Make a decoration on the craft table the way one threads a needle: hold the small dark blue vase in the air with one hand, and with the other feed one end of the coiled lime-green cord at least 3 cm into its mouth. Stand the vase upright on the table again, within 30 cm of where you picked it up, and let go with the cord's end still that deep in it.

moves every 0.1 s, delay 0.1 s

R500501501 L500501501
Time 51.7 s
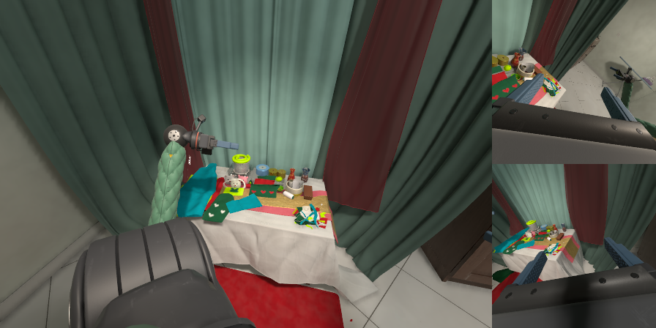C529 R647585329484522596598496518110e630657187 L492575418598520506514458410110e422667345

L505504504500498501500
L513508508500495502495
L522513512500491503500
L530517517500488505496
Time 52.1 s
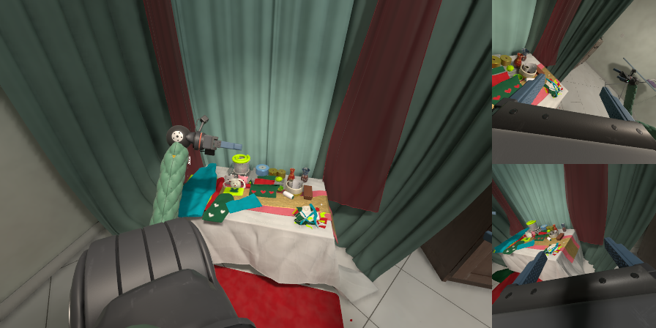C529 R648585329484522596598496518110e630657187 L497578421597522512521459411105e422668344

L536520520500485506500
L540522523500484507496
L541524524500483507500e509501505
L541523523500482507497e512501508
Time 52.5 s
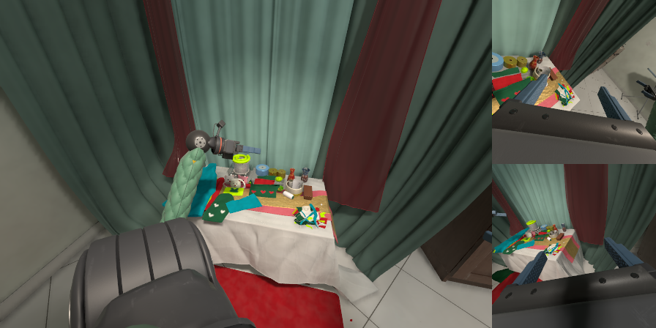C529 R647585329484522596598496518110e630657187 L513586430589531532543462418097e424668345

L541524523500482507500e515501510
R500500500 L541524523500482507496
L541524523500482507500
L541523523500482507496
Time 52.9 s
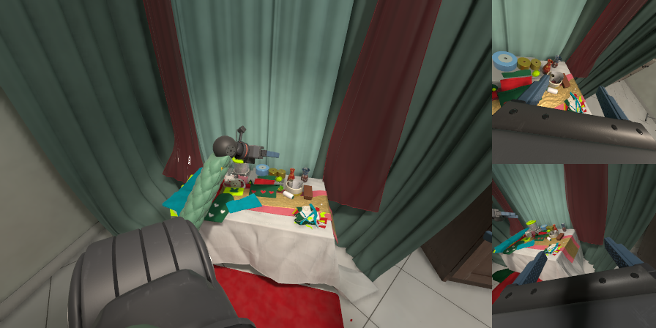C529 R647585329484522596598496518110e630657187 L530596439575539553565467432090e431668350

L541523523500482507500
L540523523500482507496
L533519519500485506500
L522513512500490504500
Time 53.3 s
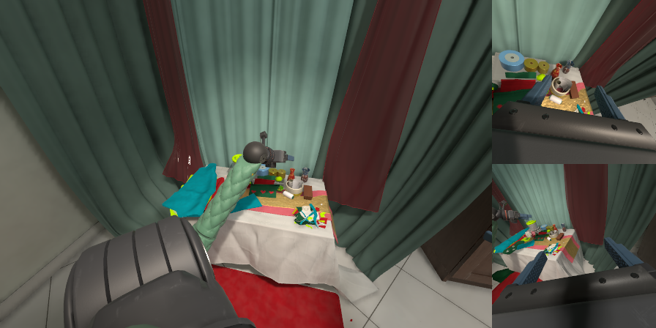C529 R647585329484522596598496518110e630657187 L546604448556546569582474450082e444668357

L513509507499493503500
L511508507499494502500
R499500501 L511507507500495502500
R499500501 L512506507500495502500e497489515
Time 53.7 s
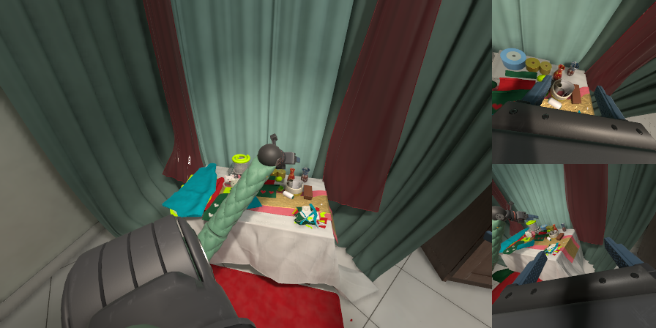C529 R647585329484522596598496518110e630657187 L551608451548548573587477457082e450668359

L511506506500495502497e468468532
L510505506500495502500e449449545
L510506505500496502500e448439548
L510506505500497502500e457434547
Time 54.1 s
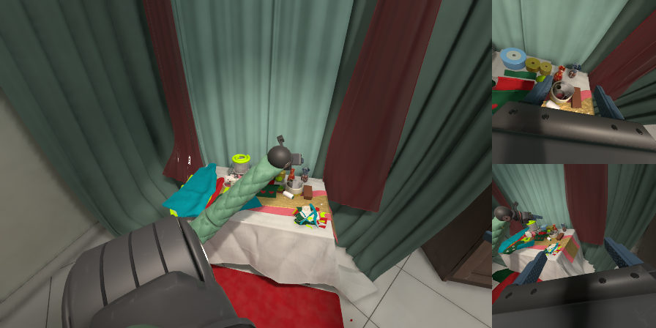C529 R647585329484522596598496518110e630657187 L556610453541549577591480464079e434651374

L509507505499497502500e466432545
L509506505499496501500e478437539
L509506506500496501500e487441535
L510506506500496502500e495449530
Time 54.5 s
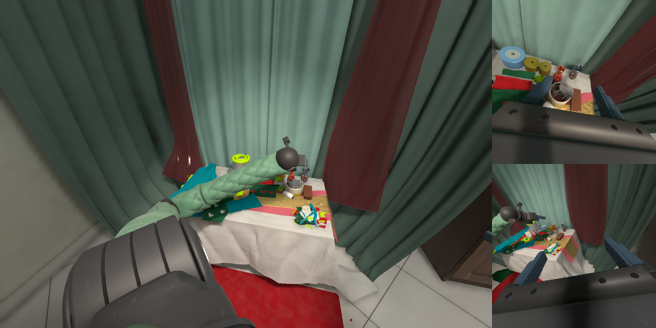C529 R647585329484522596598496518110e630657187 L560613455536550579593482469079e424625390

R500500500 L509506505499496502496e502456526
L511506506499495502500e507460524
L513508507499494502500e514461524
L514508508500494502500e519466522
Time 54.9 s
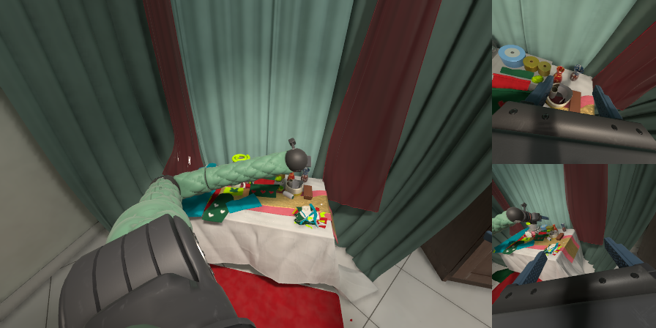C529 R648585329484522596598496518110e630657187 L565615458528551581596485477075e427608401

L513508508500494503500e520474518
L513508508499494503496e523478516
L514508508499494502500e526482514
R498500500 L514509508500493503500e527488512
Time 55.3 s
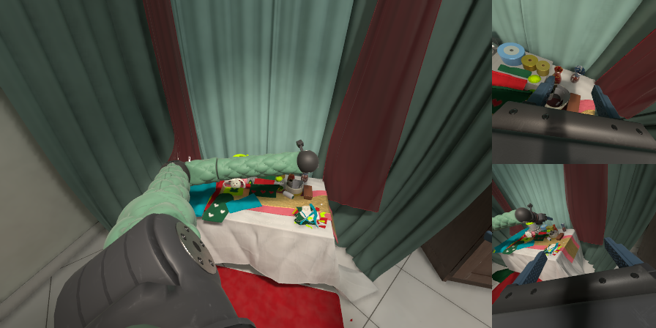C529 R648585329484522596598496518110e630657187 L571619461518552583598488486071e436598407

L516510508500493503500e531491511
L516509508500493503500e532492510
L517509508499493503496e532496508
L522513511499490504500e543498508
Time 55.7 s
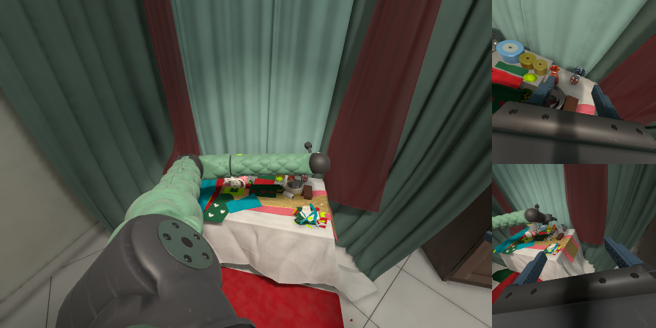C529 R647585329484522596598496518110e630657187 L578623465507553584600493496067e449595412

L527517515500488504500e552500507
L525523519500489504500e551500505
L518530523500491504496e540502502
L507532525500495502500e524503500
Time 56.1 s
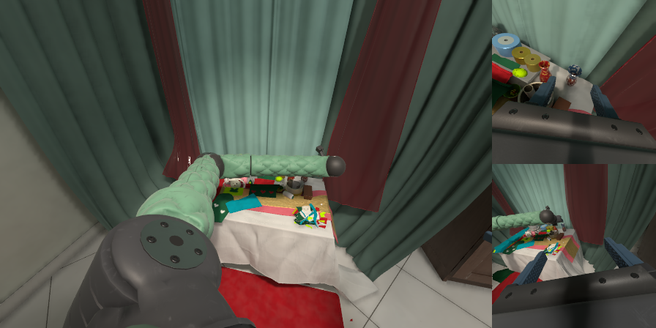C529 R647586329484522596598496518110e630657187 L587632472491553584599499511063e467595414

L502534524e514502500
R499499500 L497528520e506501500
L498521515e505501500
L498511508
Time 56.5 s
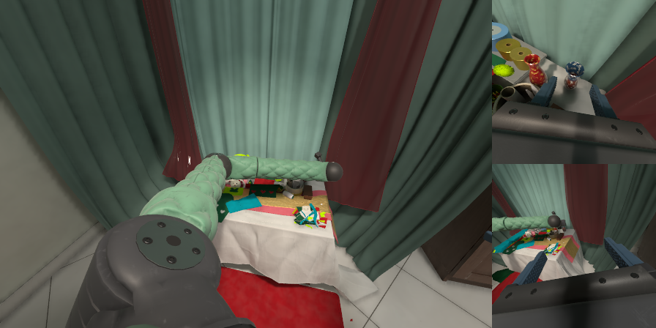C529 R647585329484522596598496518110e630657187 L588643481489553584599500513063e471596414

hold
L499501500
hold
hold
hold
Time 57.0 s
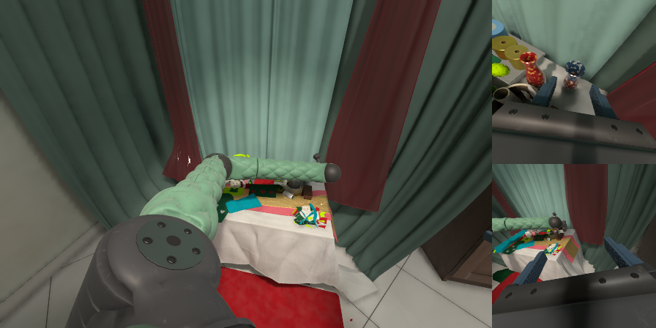C529 R647585329484522596598496518110e630657187 L588645481489553584599500513063e471596414

L499500500
L498500501
hold
hold
hold
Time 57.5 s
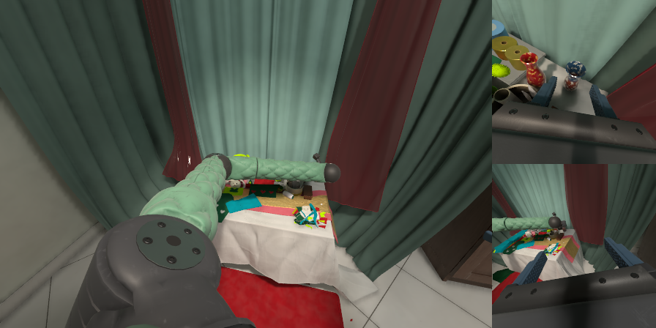C529 R647585329484522596598496518110e630657187 L587645482489553584599500513063e471596414

L498506508500500500497
L497511516
L496515522
L496514522500500500497
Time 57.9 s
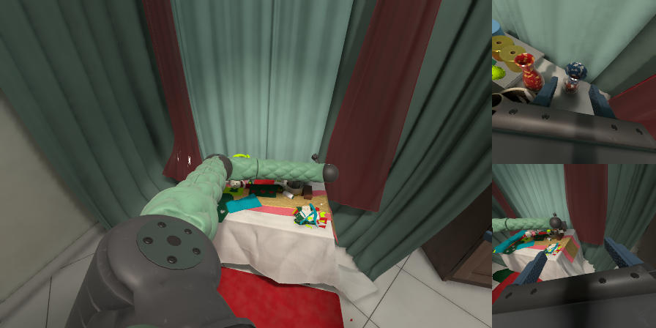C529 R647585329484522596598496518110e630657187 L586648487489553584599500513060e472597413

L496512519e505500500
L497509516e506498501
L498508514
L498507511
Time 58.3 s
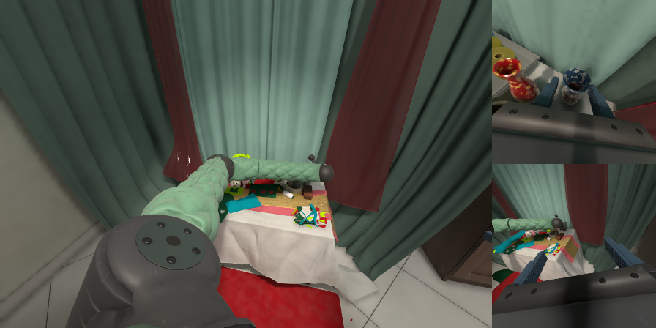C529 R647585329484522596598496518110e630656187 L585652494489553584599500513057e474597413

L498505506
hold
hold
L499500500500500500460
L499501501500500500460
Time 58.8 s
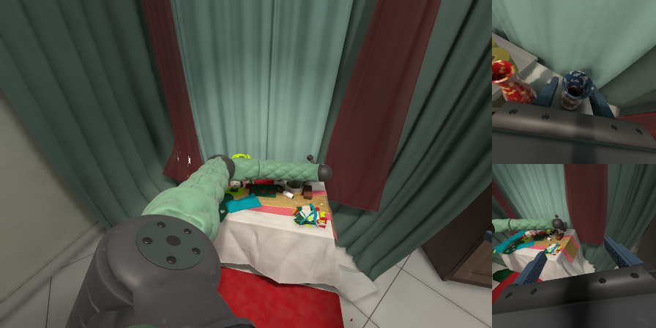C529 R647585329484522596598496518110e630656187 L585654496489553584599500513057e474598413

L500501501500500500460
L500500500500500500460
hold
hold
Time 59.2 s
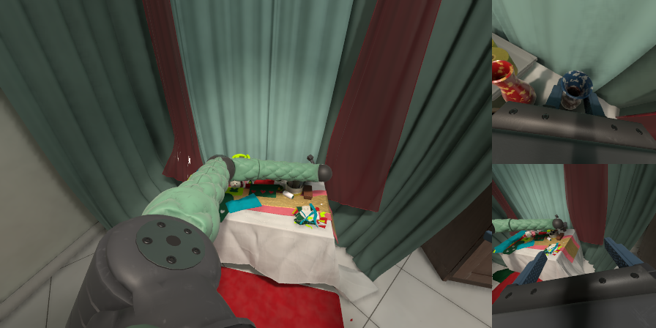C529 R647585329484522596598496518110e630656187 L585654496489553584599501513034e474598413

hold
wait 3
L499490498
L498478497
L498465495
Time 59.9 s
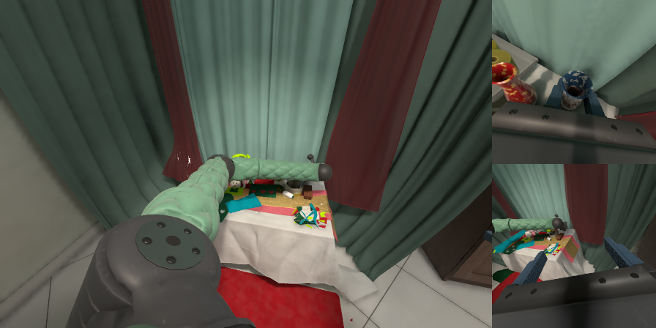C529 R647585329484522596598496518110e630656187 L585650495489553584599500513034e473596414

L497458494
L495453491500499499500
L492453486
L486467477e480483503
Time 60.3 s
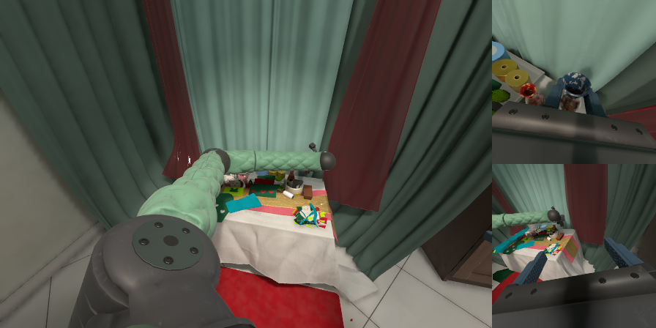C529 R647585329484522596598496518110e630656187 L583632491489553584599500514037e468590415

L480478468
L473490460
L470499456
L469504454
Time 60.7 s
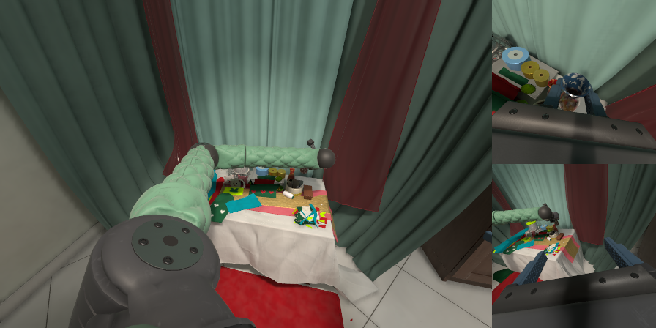C529 R647585329484522596598496518110e630657187 L574626475489553584599499513039e455585415

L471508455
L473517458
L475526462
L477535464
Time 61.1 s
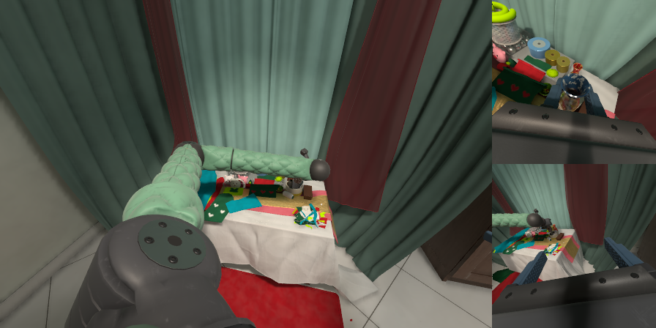C529 R647585329484522596598496518110e630657187 L563632458489553584599500514038e445584413

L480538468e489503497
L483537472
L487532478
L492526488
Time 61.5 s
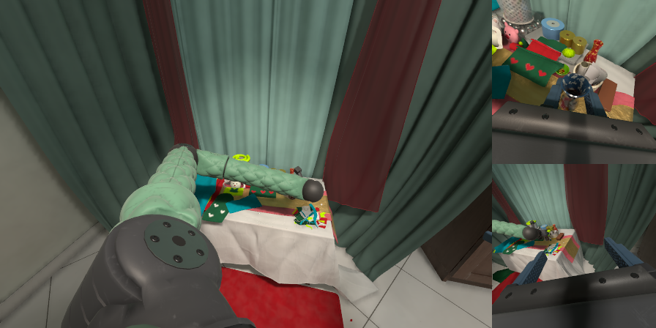C529 R647586329484522596598496518110e630657187 L556646446488553584599500514038e441587412

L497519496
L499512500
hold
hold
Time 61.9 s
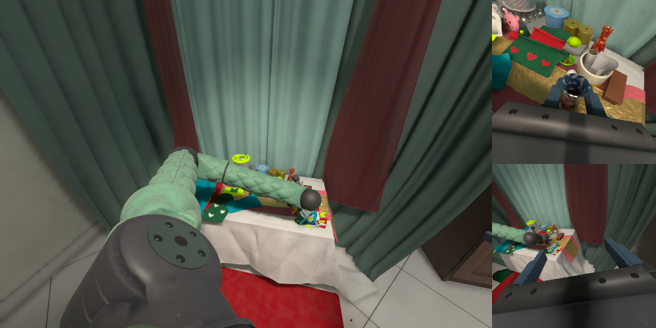C529 R647586329484522596598496518110e630657187 L555651445488553584599500514038e441588412

L499501500
Le503495502
L499500499501500500500e505489504
L500500501500500500500e501500500
L500500501500500500500e500503499
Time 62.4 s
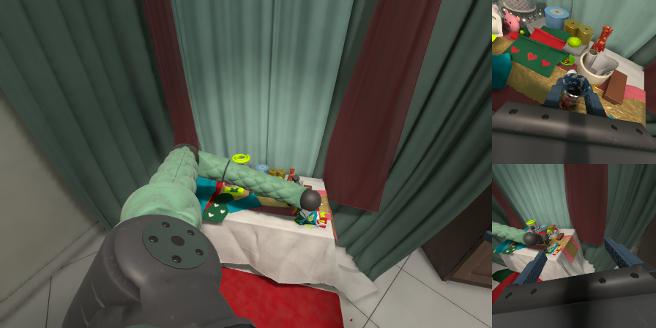C529 R647586329484522596598496518110e630657187 L555651445488552584599500514038e442587412

hold
hold
hold
hold
L499500500501500500522e502495502
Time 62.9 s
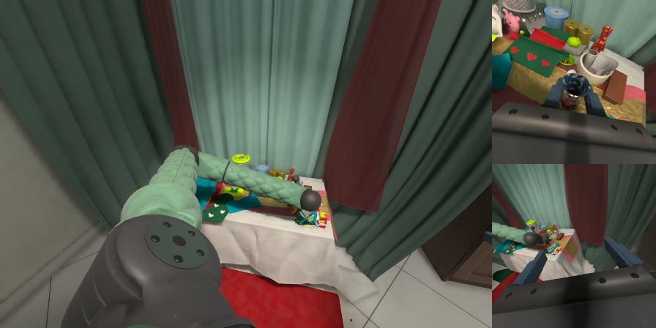C529 R647586329484522596598496518110e630657187 L555651445488552584599500514038e442587412

Le502494502
hold
hold
hold
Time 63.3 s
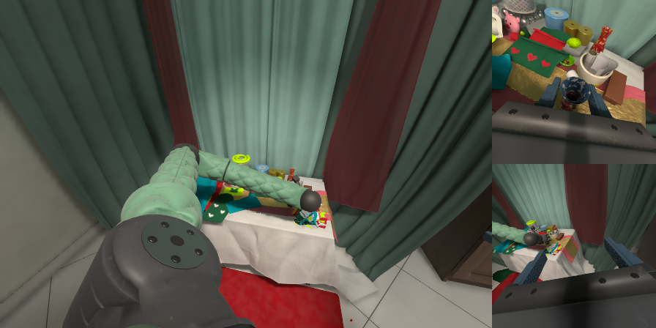C529 R647586329484522596598496518110e630657187 L555651445488552585599500514060e443586413

hold
hold
hold
hold
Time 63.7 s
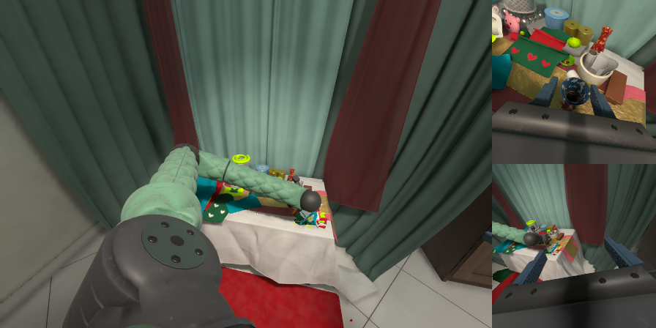C529 R647586329484522596598496518110e630657187 L555652445488552585599500514060e443586413

hold
L500499498
L501494490
L502488481500500499497
L503483475
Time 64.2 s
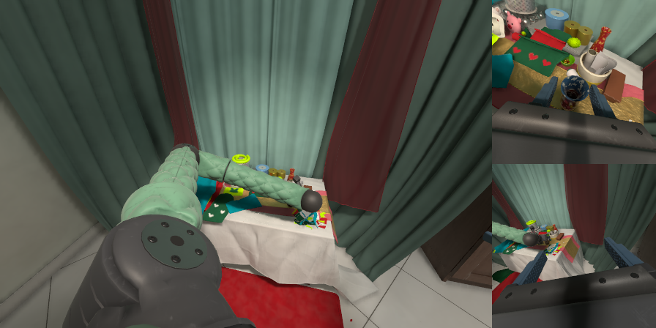C529 R647586329484522596598496518110e630657187 L556649441489552585599500514060e443586413

L502480473500500500500
L503476472
R497501502 L503471472
R491503508499500500500 L501465474499501501500
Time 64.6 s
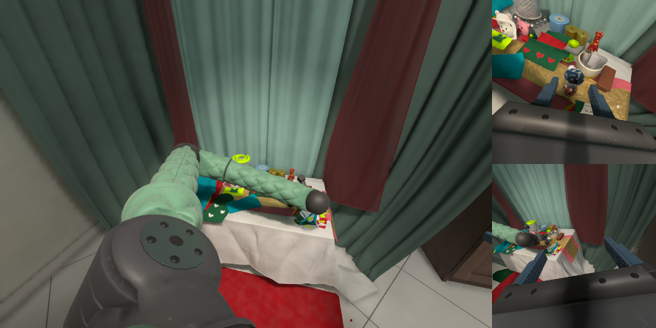C529 R647586329484522596598496518110e630657187 L557639429489552585599500513057e444585413

R484507516498500500495 L496465481499503503500
R476510524497500499500 L489472495498506507497
R470514530497500499491 L482482509496508510500
R466516534496500500500 L478489519495510512496
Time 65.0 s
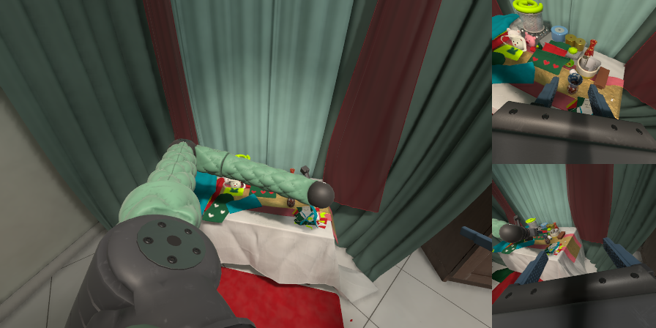C529 R638590338484525595598496518101e628658194 L554627426491554584599509505054e439579413

R464518536496500500496e486508530 L476491522495512513495
R464518537496500500500e485508531 L475492523495512513500
R464518536496500500497e485507531 L474492523494512513500
R464517536496500499500e485505531 L474492523494512513500
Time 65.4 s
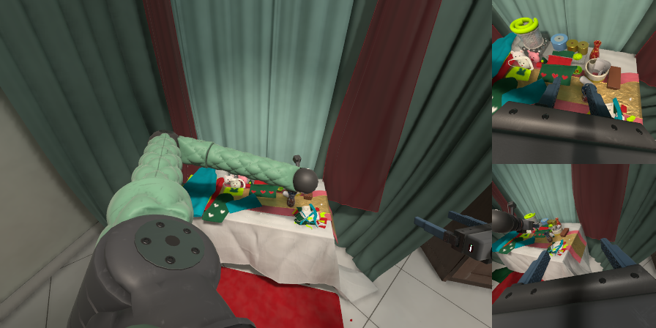C529 R624597353483530594598498518094e622661206 L544623435494559581595528487049e425570410

R463517537496500499496 L474492523495513513495
R463518537496500500500 L475492523495513513500
R464518536496500500496 L475492523495512514497
R464518536495500500500 L474492523495512514500
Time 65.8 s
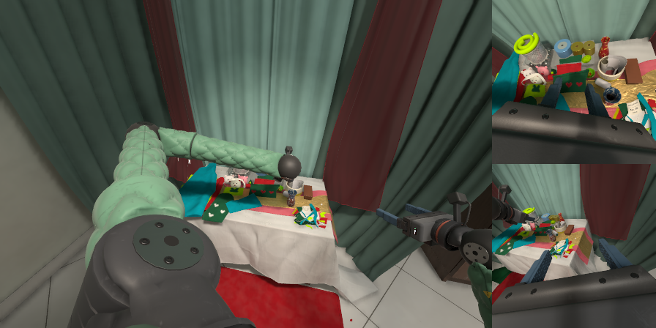C529 R609605369484536592598498518086e615662219 L533620445496564577584544468041e412561404

R464517537495500499496 L474492523494512513497
R464518538496500499500e478501532 L473492523494512513500
R464518537496500500496 L474493523495512513497
R463519537496500500500 L474493524495513514500
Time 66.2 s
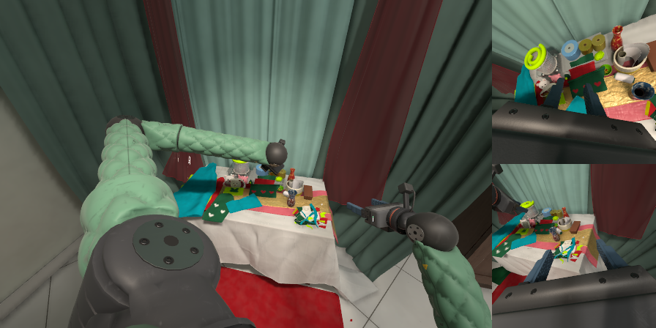C529 R594612384484542589598499519078e607662233 L523616454496569573567555451035e403555399

R464518537496501500497 L474492524495513514500
R464519537496500500500 L474492524495512514500e483492489
R464519537496500500496 L474493523494512513495
R463519538496500499500e482491531 L474492524494512514500
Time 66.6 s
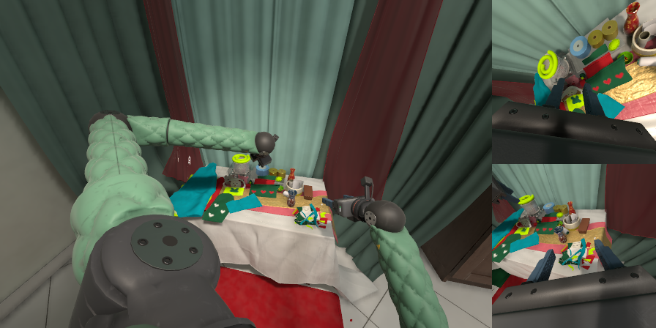C529 R579620399484547587598500519071e598661245 L512613463495573568545562436030e396551394

R463518538496500499496e496483529 L473492523495512514497
R466519537496500500500e511473527 L475493523495512513500
R469523536496500500497e517469526 L476497524495512512500
R476528533497500500500e517470523 L480508525496509510500
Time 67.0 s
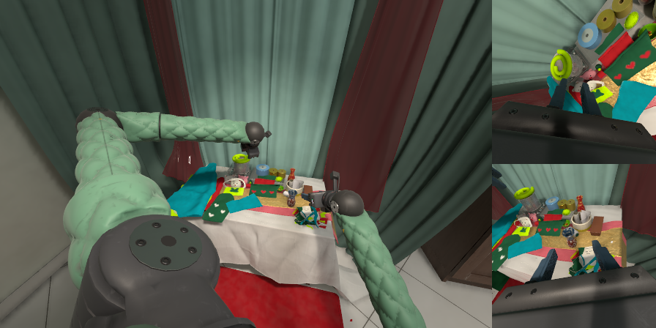C529 R565628414484551584598500519064e600651257 L502610473492577563521563426027e392547391

R482533532498500500500e508478520 L485520526498506507497
R491534528e496489515 L492529525499503504500
R495531522e489498511 L495531521
R498524516 L497527516
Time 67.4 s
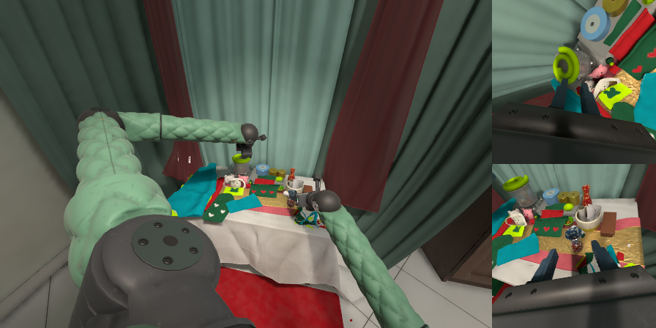C529 R559641426484553583598500518064e600645263 L497620483490578562513563423024e395549392

R498516510500500500497 L499517510
R500508505500500500497 L500508505
R501503501500500500497
R501500500
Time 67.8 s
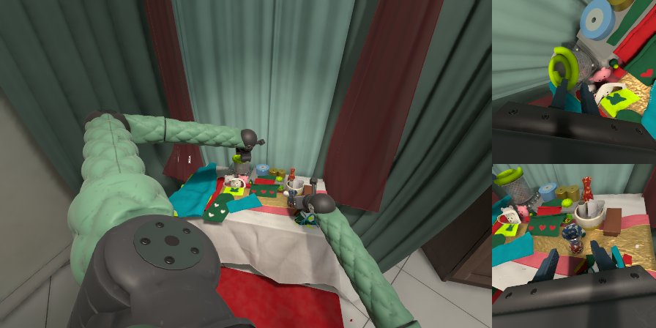C529 R559645428484553583598500519061e598645265 L497625486490578562513563423024e396550393

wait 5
L501501499
hold
hold
L501500500
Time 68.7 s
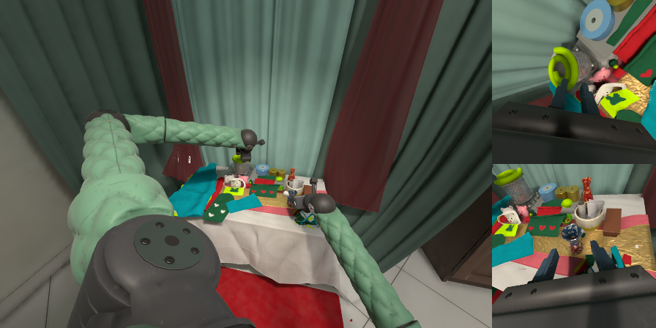C529 R559645428484553583598500519061e598645265 L497625485490578562513563423024e396550393

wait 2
R499504506e503493504 L500504504
R498509514500500500497e506484511 L499510508500499500500
R497513521e502483516 L498514510
R496516523e493488517 L498514510499499500500
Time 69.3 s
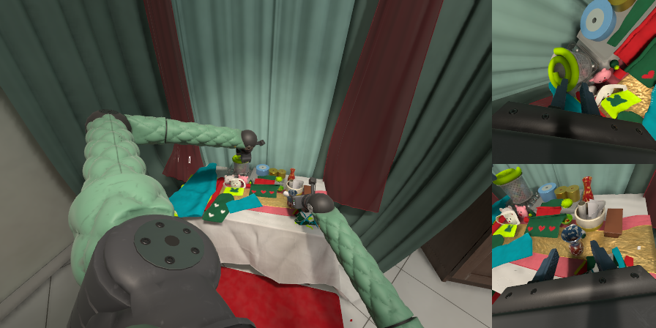C529 R558647432485553583598500518059e599641269 L497628487490578562513563423024e398551395

R496514521500500501500e489492515 L498511509
R497510516e495489512 L500508506
R498506509e506484509 L500505503
Re516481506
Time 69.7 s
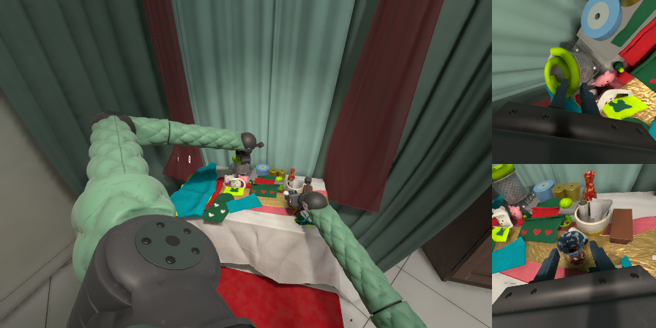C529 R556652440484553583598500519058e597636274 L496632491489579561514562423024e399552395

R501500500e520479504
Re520478505
R500500500e518476505
Re517476505
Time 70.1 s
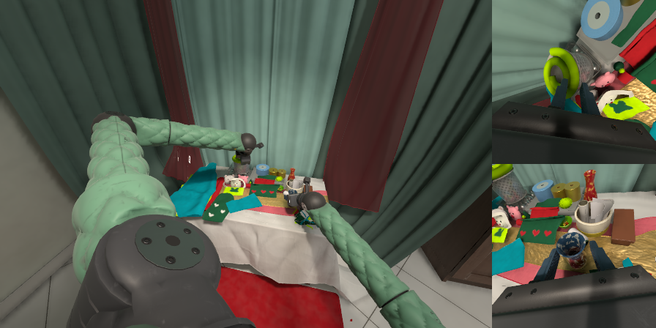C529 R556652440484553583598500518058e605627276 L496632491489578561514562423024e399552395

R500501502500500500497e512478507 L500501501
R499505506500500500497e505482509 L500503502
R499505508e499487509 L500504503
R499503505e498494505
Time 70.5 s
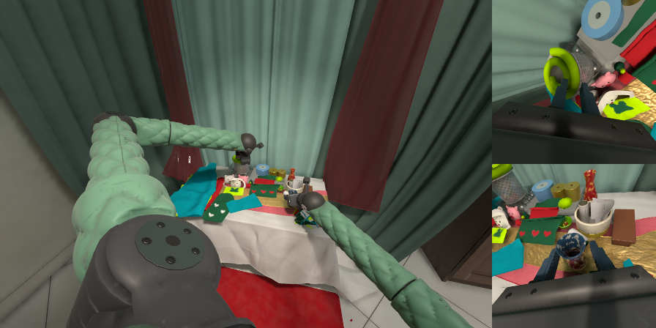C529 R556654442484553583598500518055e607620279 L496633491489578561514562423024e399552396

hold
hold
R500499499500500500460 L500500500500500500476
R500500499500500500460
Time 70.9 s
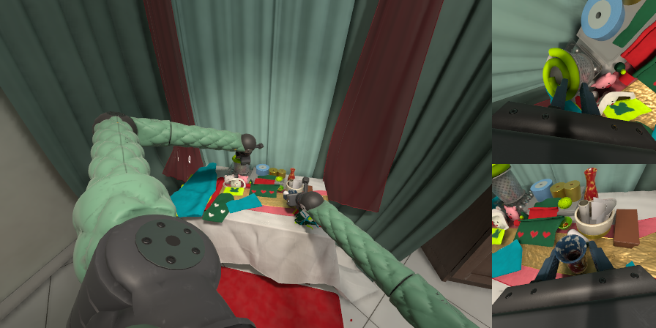C529 R556654443484553583598500518045e607619279 L496633492489578561514562423024e400552396

R500500500500500500465
R501500500 L500500499
hold
hold
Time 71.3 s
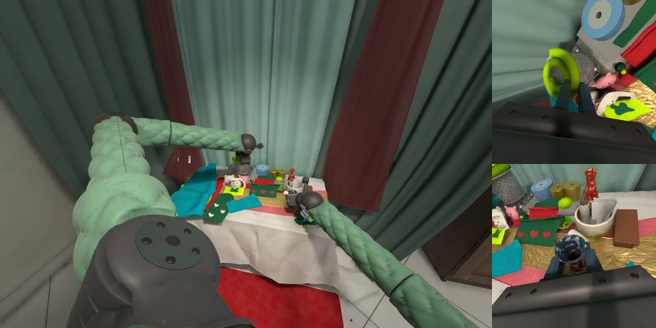C529 R556654443484553583598500518035e607619279 L496633492489578561514562423015e399552396

hold
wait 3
R500497500 L501490497
R500494500 L501480495500499500500
R500491500 L500471493
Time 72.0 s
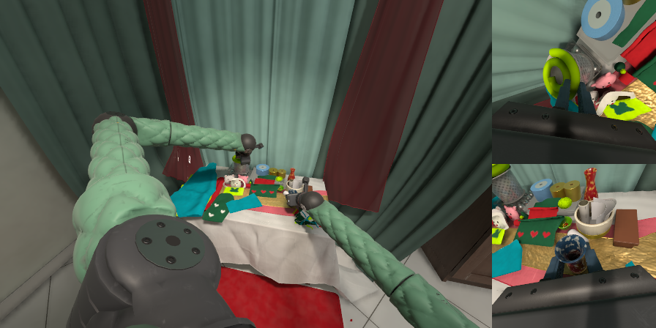C530 R556653443484553583598500518034e607619279 L496631491489578561514562423015e398551395

R500490500500499500500 L500468492500500501500
R500489499 L499464490500501501500
R500487499500499500500 L499460488500503500500
R499485500500499500500 L496456487500504500500e483492487
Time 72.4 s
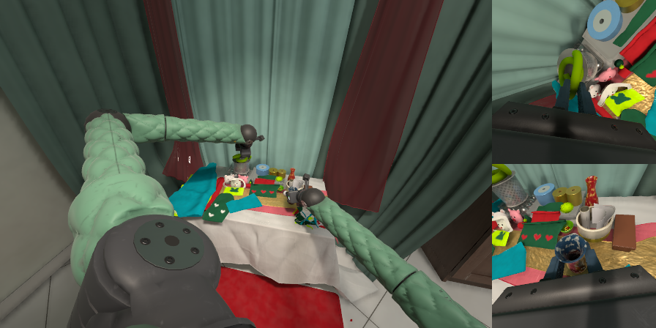C530 R556649443484553583598500519034e609617280 L495617487489578561513562423015e394548392

R499484500 L495452485500505500500
R498483501500499500500 L495450484500506500500
R497482501500498500500 L497452483500507500500
R494483502 L506463482500509500500
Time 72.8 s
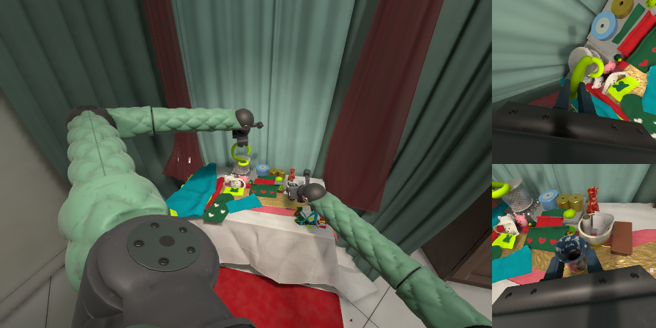C529 R555643443482553583598500521034e610613281 L494597481494578562507562422015e387544386

R493483503500498500500 L514474481500511500500
R490484505 L525490479500514500500
R489486506500499500500 L532501478500517500500
R488488506500499500500e495490509 L536506476500518500500e503505504
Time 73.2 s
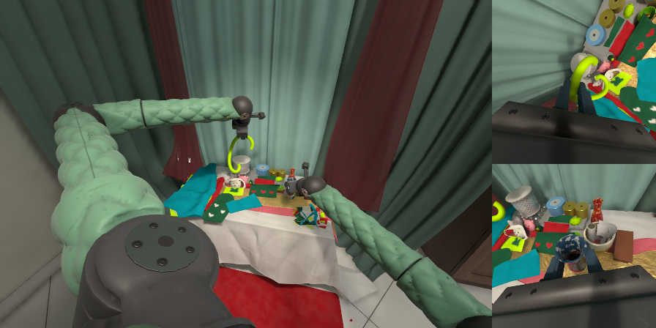C529 R552636445480553582597500523034e609609284 L501588473505578562493562422015e385543384

R489489506500498500500e496489508 L537507476500518500500
R489489505e495492507 L538507475500519500500
R490491504500499500500e495494506 L537507476500519500500
R491492504 L538507475499519500500
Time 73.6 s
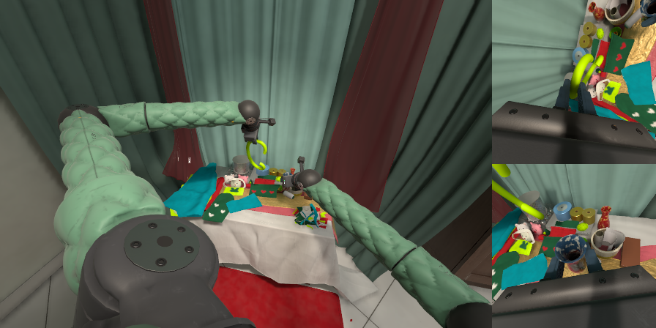C529 R547631447479553582597500525034e607605287 L516591463521578559473563427015e388545386

R492493504500499500500 L536506476499518500500
R493494503 L533506478500516500500
R495495502 L528505481500514499500
R497496502501499500500 L520504486500510499500
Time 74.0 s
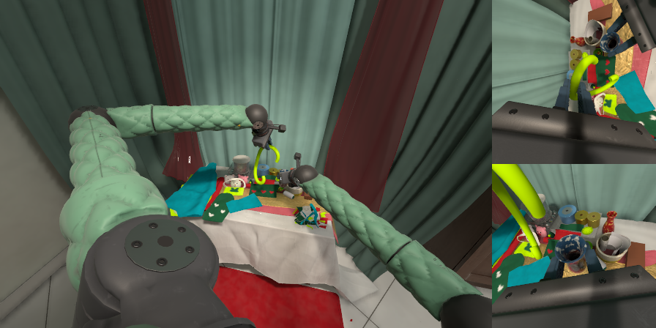C529 R544628448478553582597500526034e605604289 L530594454534578552456562435015e392547390

R498496502 L514503490500507500500
R499498501 L508502494
hold
hold
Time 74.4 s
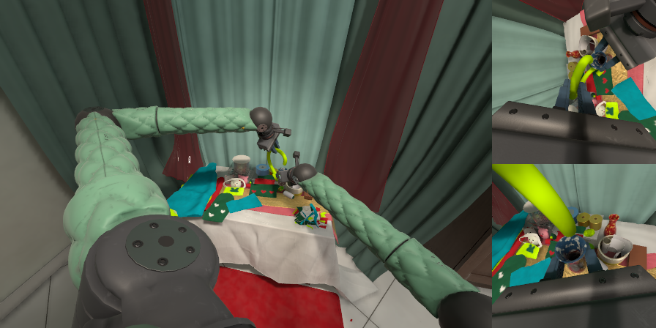C529 R543627449477553582596499527034e605603289 L535595450539578549451562439015e393548391

hold
hold
hold
hold
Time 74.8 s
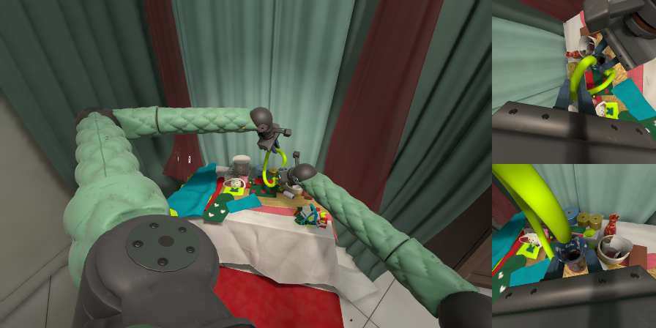C529 R543627449477553582596499527034e605603289 L535595450539578549451562439015e393548391

hold
hold
hold
hold
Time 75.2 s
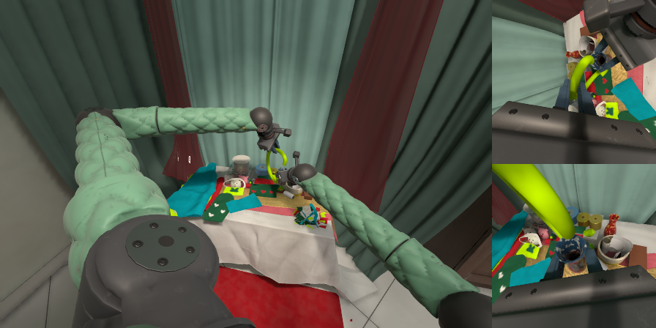C529 R543627449477553582596499527034e605603289 L535595450539578549451562439015e393548391

hold
hold
L500507499
L499515498
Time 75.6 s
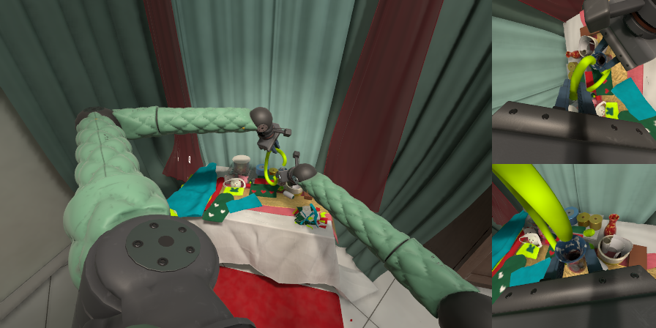C529 R543627449477553582596499527034e605603289 L535595450539578549451562439015e393547391

L499517498500501500500
L499514498
L500513499
L500513499
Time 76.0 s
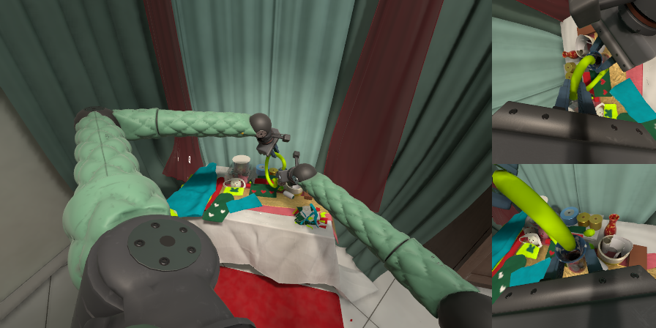C529 R543627449477553582596499527034e605603289 L534601449539578548450562440015e393547390

L501513500
L500513500
L500513500
L499512500
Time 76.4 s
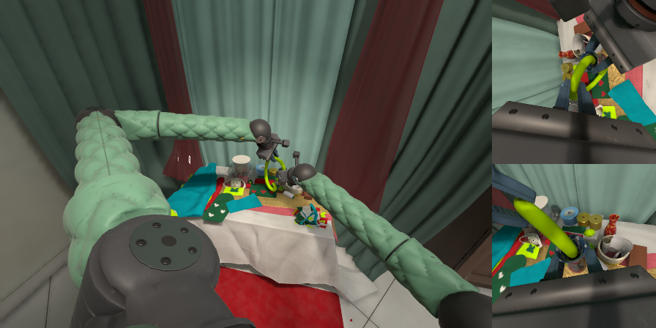C529 R543627449477553582596499527034e605603289 L534607450539578548450562440015e393547391

L499513501
L499513502
L501512502
L502510501
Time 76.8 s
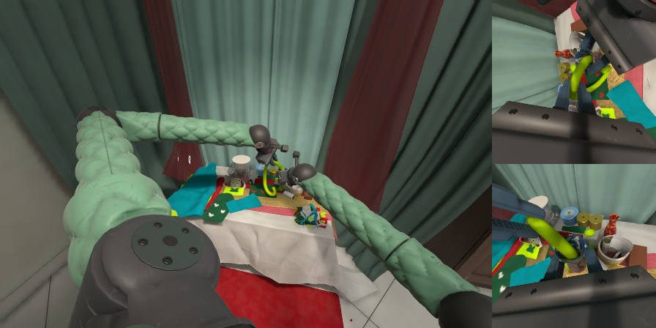C529 R543627449477553582596499527034e605603289 L534612450539578548450562440015e394547391

L502506500
L501503500
hold
hold
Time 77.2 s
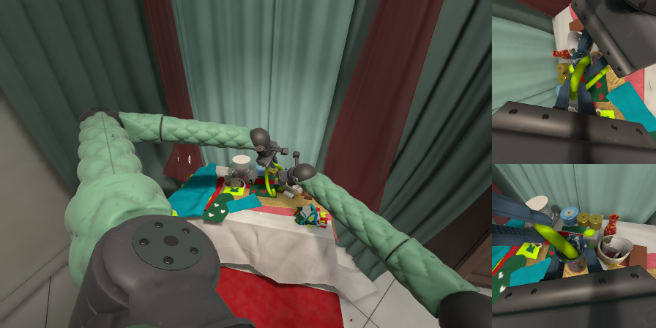C529 R543627449477553582596499527034e605603289 L535614450539578548450562440015e394548392

hold
hold
hold
hold
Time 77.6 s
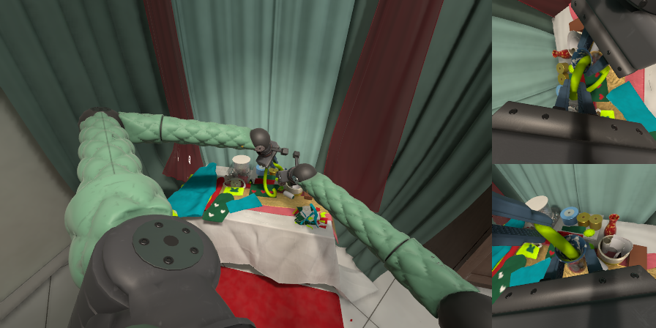C529 R543627449477553582596499527034e605603289 L535614450539578548450562440015e394548392

hold
hold
hold
hold
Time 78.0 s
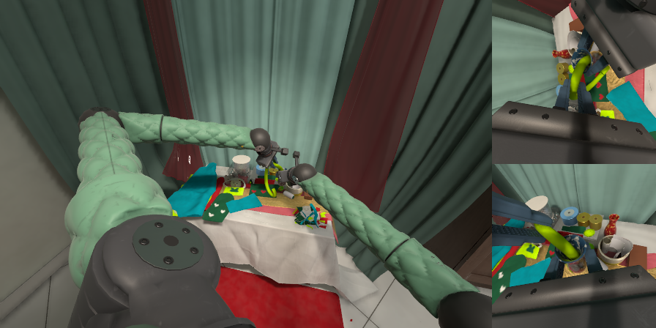C529 R543627449477553582596499527034e605603289 L535614450539578548450562440015e394548392

hold
hold
hold
hold
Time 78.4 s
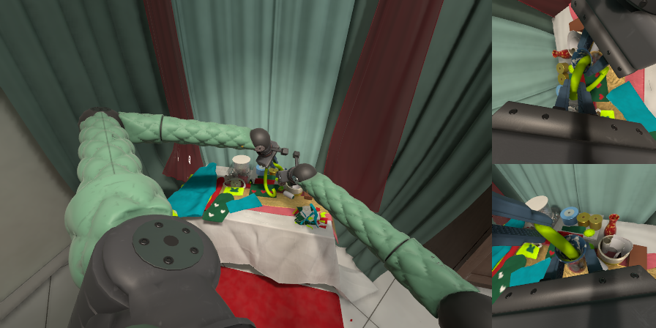C529 R543627449477553582596499527034e605603289 L535614450539578548450562440015e394548392

hold
hold
hold
hold
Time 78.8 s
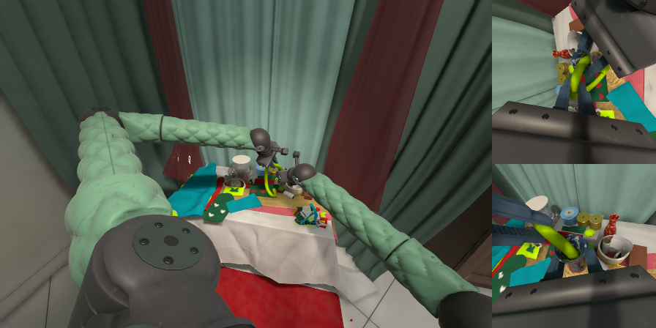C529 R543627449477553582596499527034e605603289 L535614450539578548450562440015e394548392

hold
hold
hold
hold
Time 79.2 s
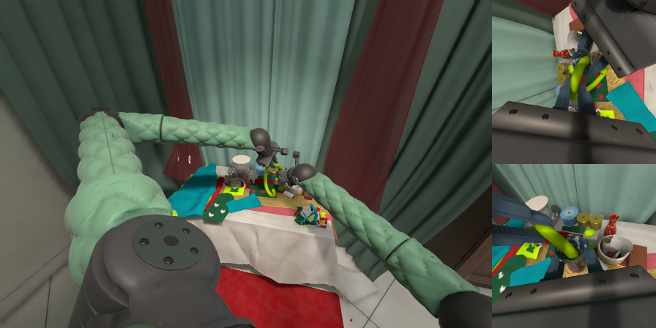C529 R543627449477553582596499527034e605603289 L535614450539578548450562440015e394548392

hold
hold
hold
hold
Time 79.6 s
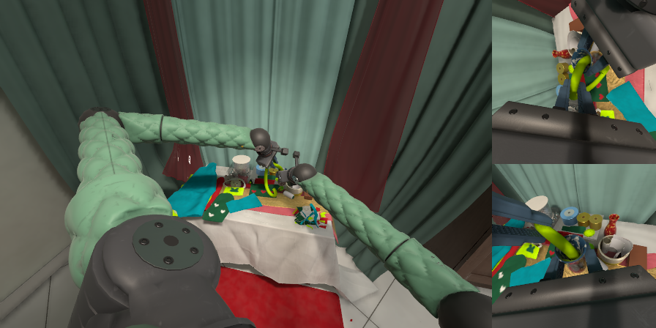C529 R543627449477553582596499527034e605603289 L535614450539578548450562440015e394548392

hold
hold
hold
hold
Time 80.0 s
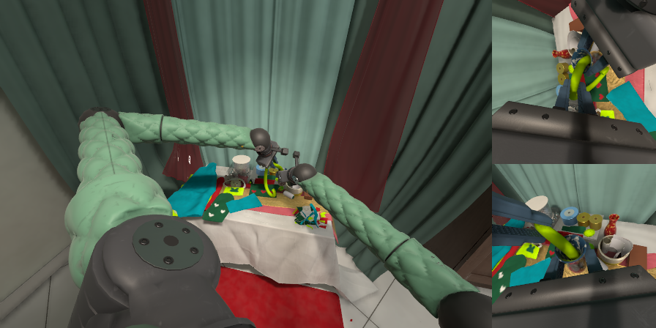C529 R543627449477553582596499527034e605603289 L535614450539578548450562440015e394548392

hold
hold
hold
R505508497 L505507498
R510516495 L510516496
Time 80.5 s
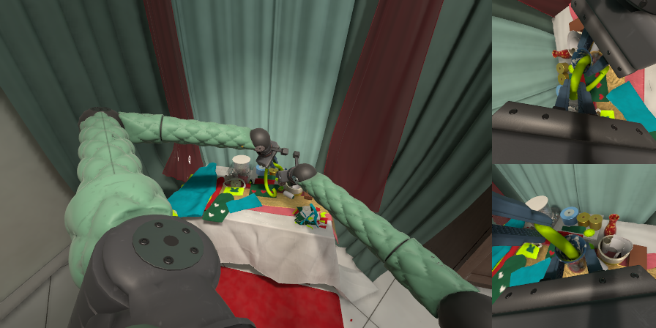C529 R543627449477553582596499527034e605604289 L535614450539578548450562440015e395548392

R515525494 L515525494
R516528494 L517529493
R518531493 L518531493
R517530493 L518530493
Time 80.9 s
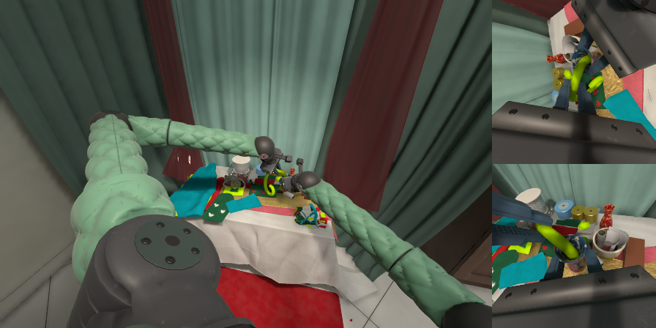C529 R548637447477553582596500527034e607609285 L541625448539578548450562439015e401553397

R516528493 L515527493
R512522495 L512521495
R508516497 L508516497
R504512498e501502498 L504512498
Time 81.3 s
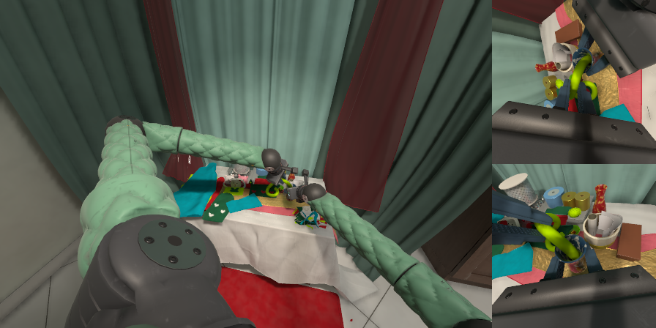C529 R554648444477553582596500527034e609614281 L547635446539578548450562440015e406557400

R502510498 L502510499
R501509499 L501509499
R501510499 L501509500
R500509500 L500509500
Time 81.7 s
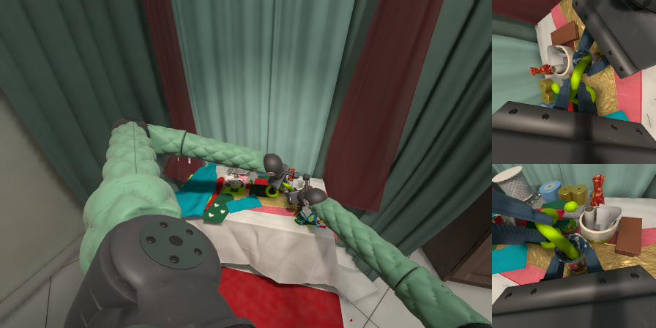C529 R555652444477553582596500527034e608615281 L547639445539578548450562440015e408559401

R501506500 L500506499
hold
hold
hold
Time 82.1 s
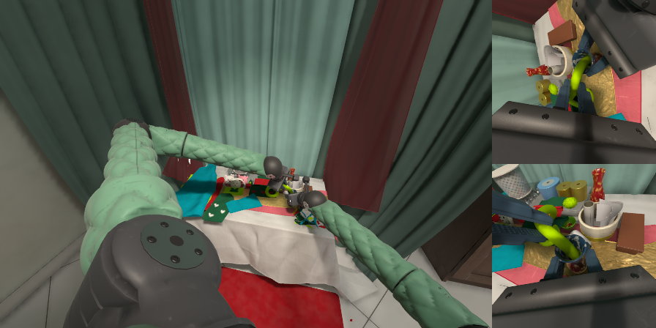C529 R555654444477553582596500527034e608616281 L547641445539578548450562440015e408559401

L500500500500500500521
R500500500
hold
hold
hold
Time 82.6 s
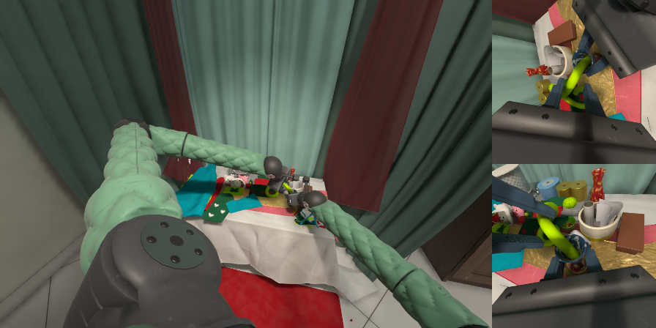C529 R555654444477553582596500527034e608616281 L548641445539578548450562440036e408559401

hold
R500500500500500500524 L498497498
L495490494
L491483490
L489479488
L487475489
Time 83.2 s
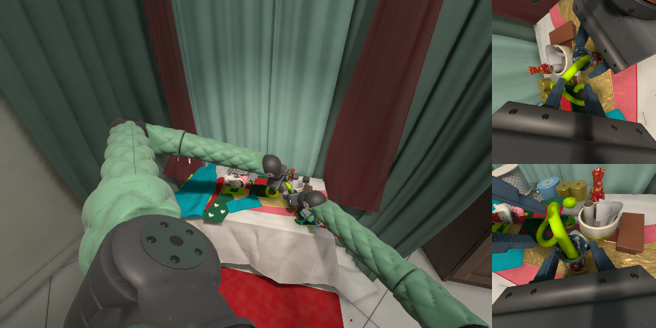C529 R555654444477553582596500527058e608616281 L545637442539578548450562440036e404556399

L484472494e481489488
R501497495 L481468499
R503492487 L478464503
R506487479 L477464504
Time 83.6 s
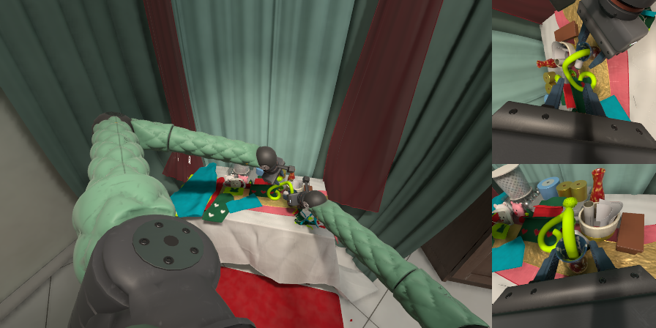C529 R556653443477553582596500527058e610616279 L538624440539578549450562440036e395550393

R506483475 L480467505
R508480474 L485475504
R508475474e526494481 L489482503
R507471475e525490483 L493490501
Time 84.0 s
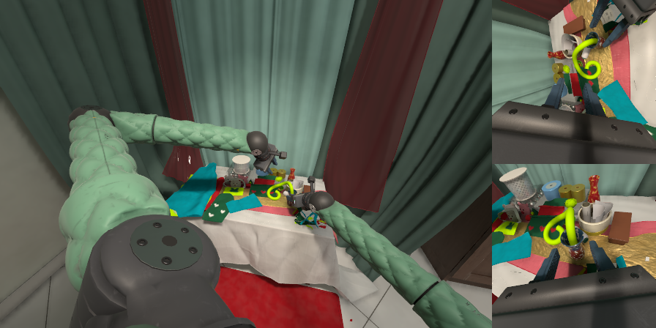C529 R559646432478553582596500527058e620616271 L530612442539578549450562440036e388545387

R506469476e523489485 L497496501
R505471480
R504478486
R502486491
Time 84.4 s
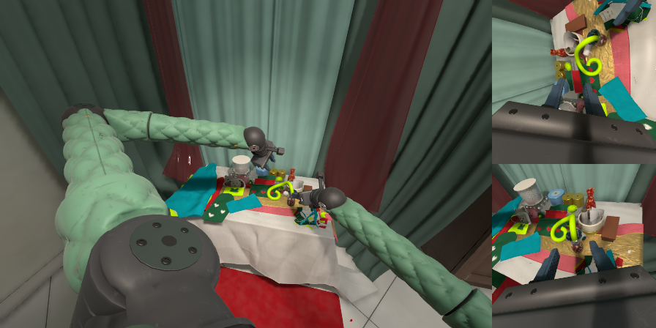C529 R561633423478553582596499527058e628613265 L529610443539578548450562440036e388544387

hold
L500501500
hold
hold
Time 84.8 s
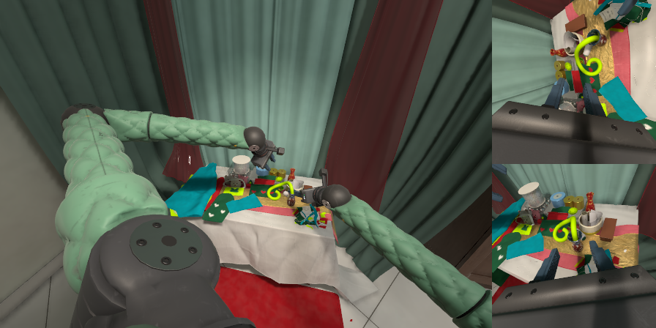C529 R562631422477553582596500527058e629612265 L529610442539578548450562440036e388544387

hold
hold
hold
R500501501 L499501501
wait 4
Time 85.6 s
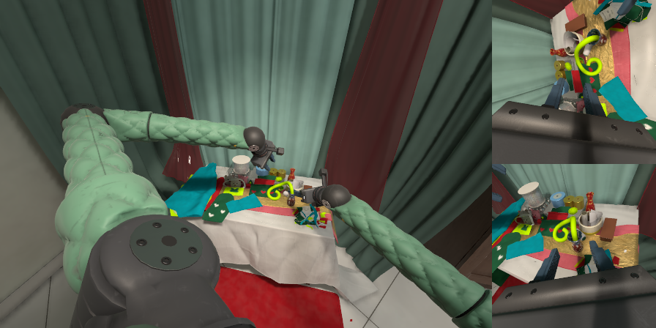C529 R562631422477553582596500527058e629612265 L529610443539578548450562440036e388544387

hold
hold
hold
hold
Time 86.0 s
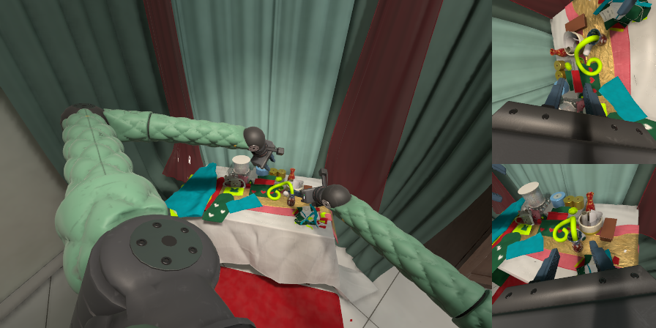C529 R562631422477553582596500527058e629612265 L529610443539578548450562440036e388544387

hold
hold
hold
hold
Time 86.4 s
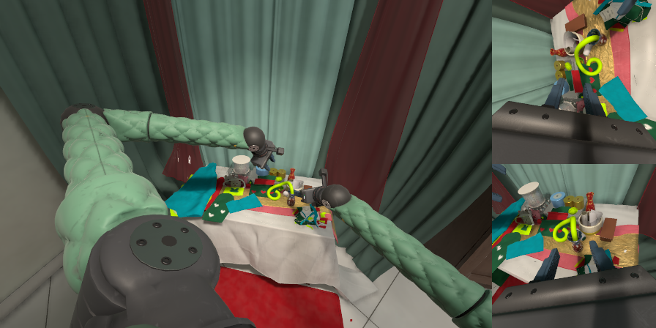C529 R562631422477553582596500527058e629612265 L529610443539578548450562440036e388544387

done
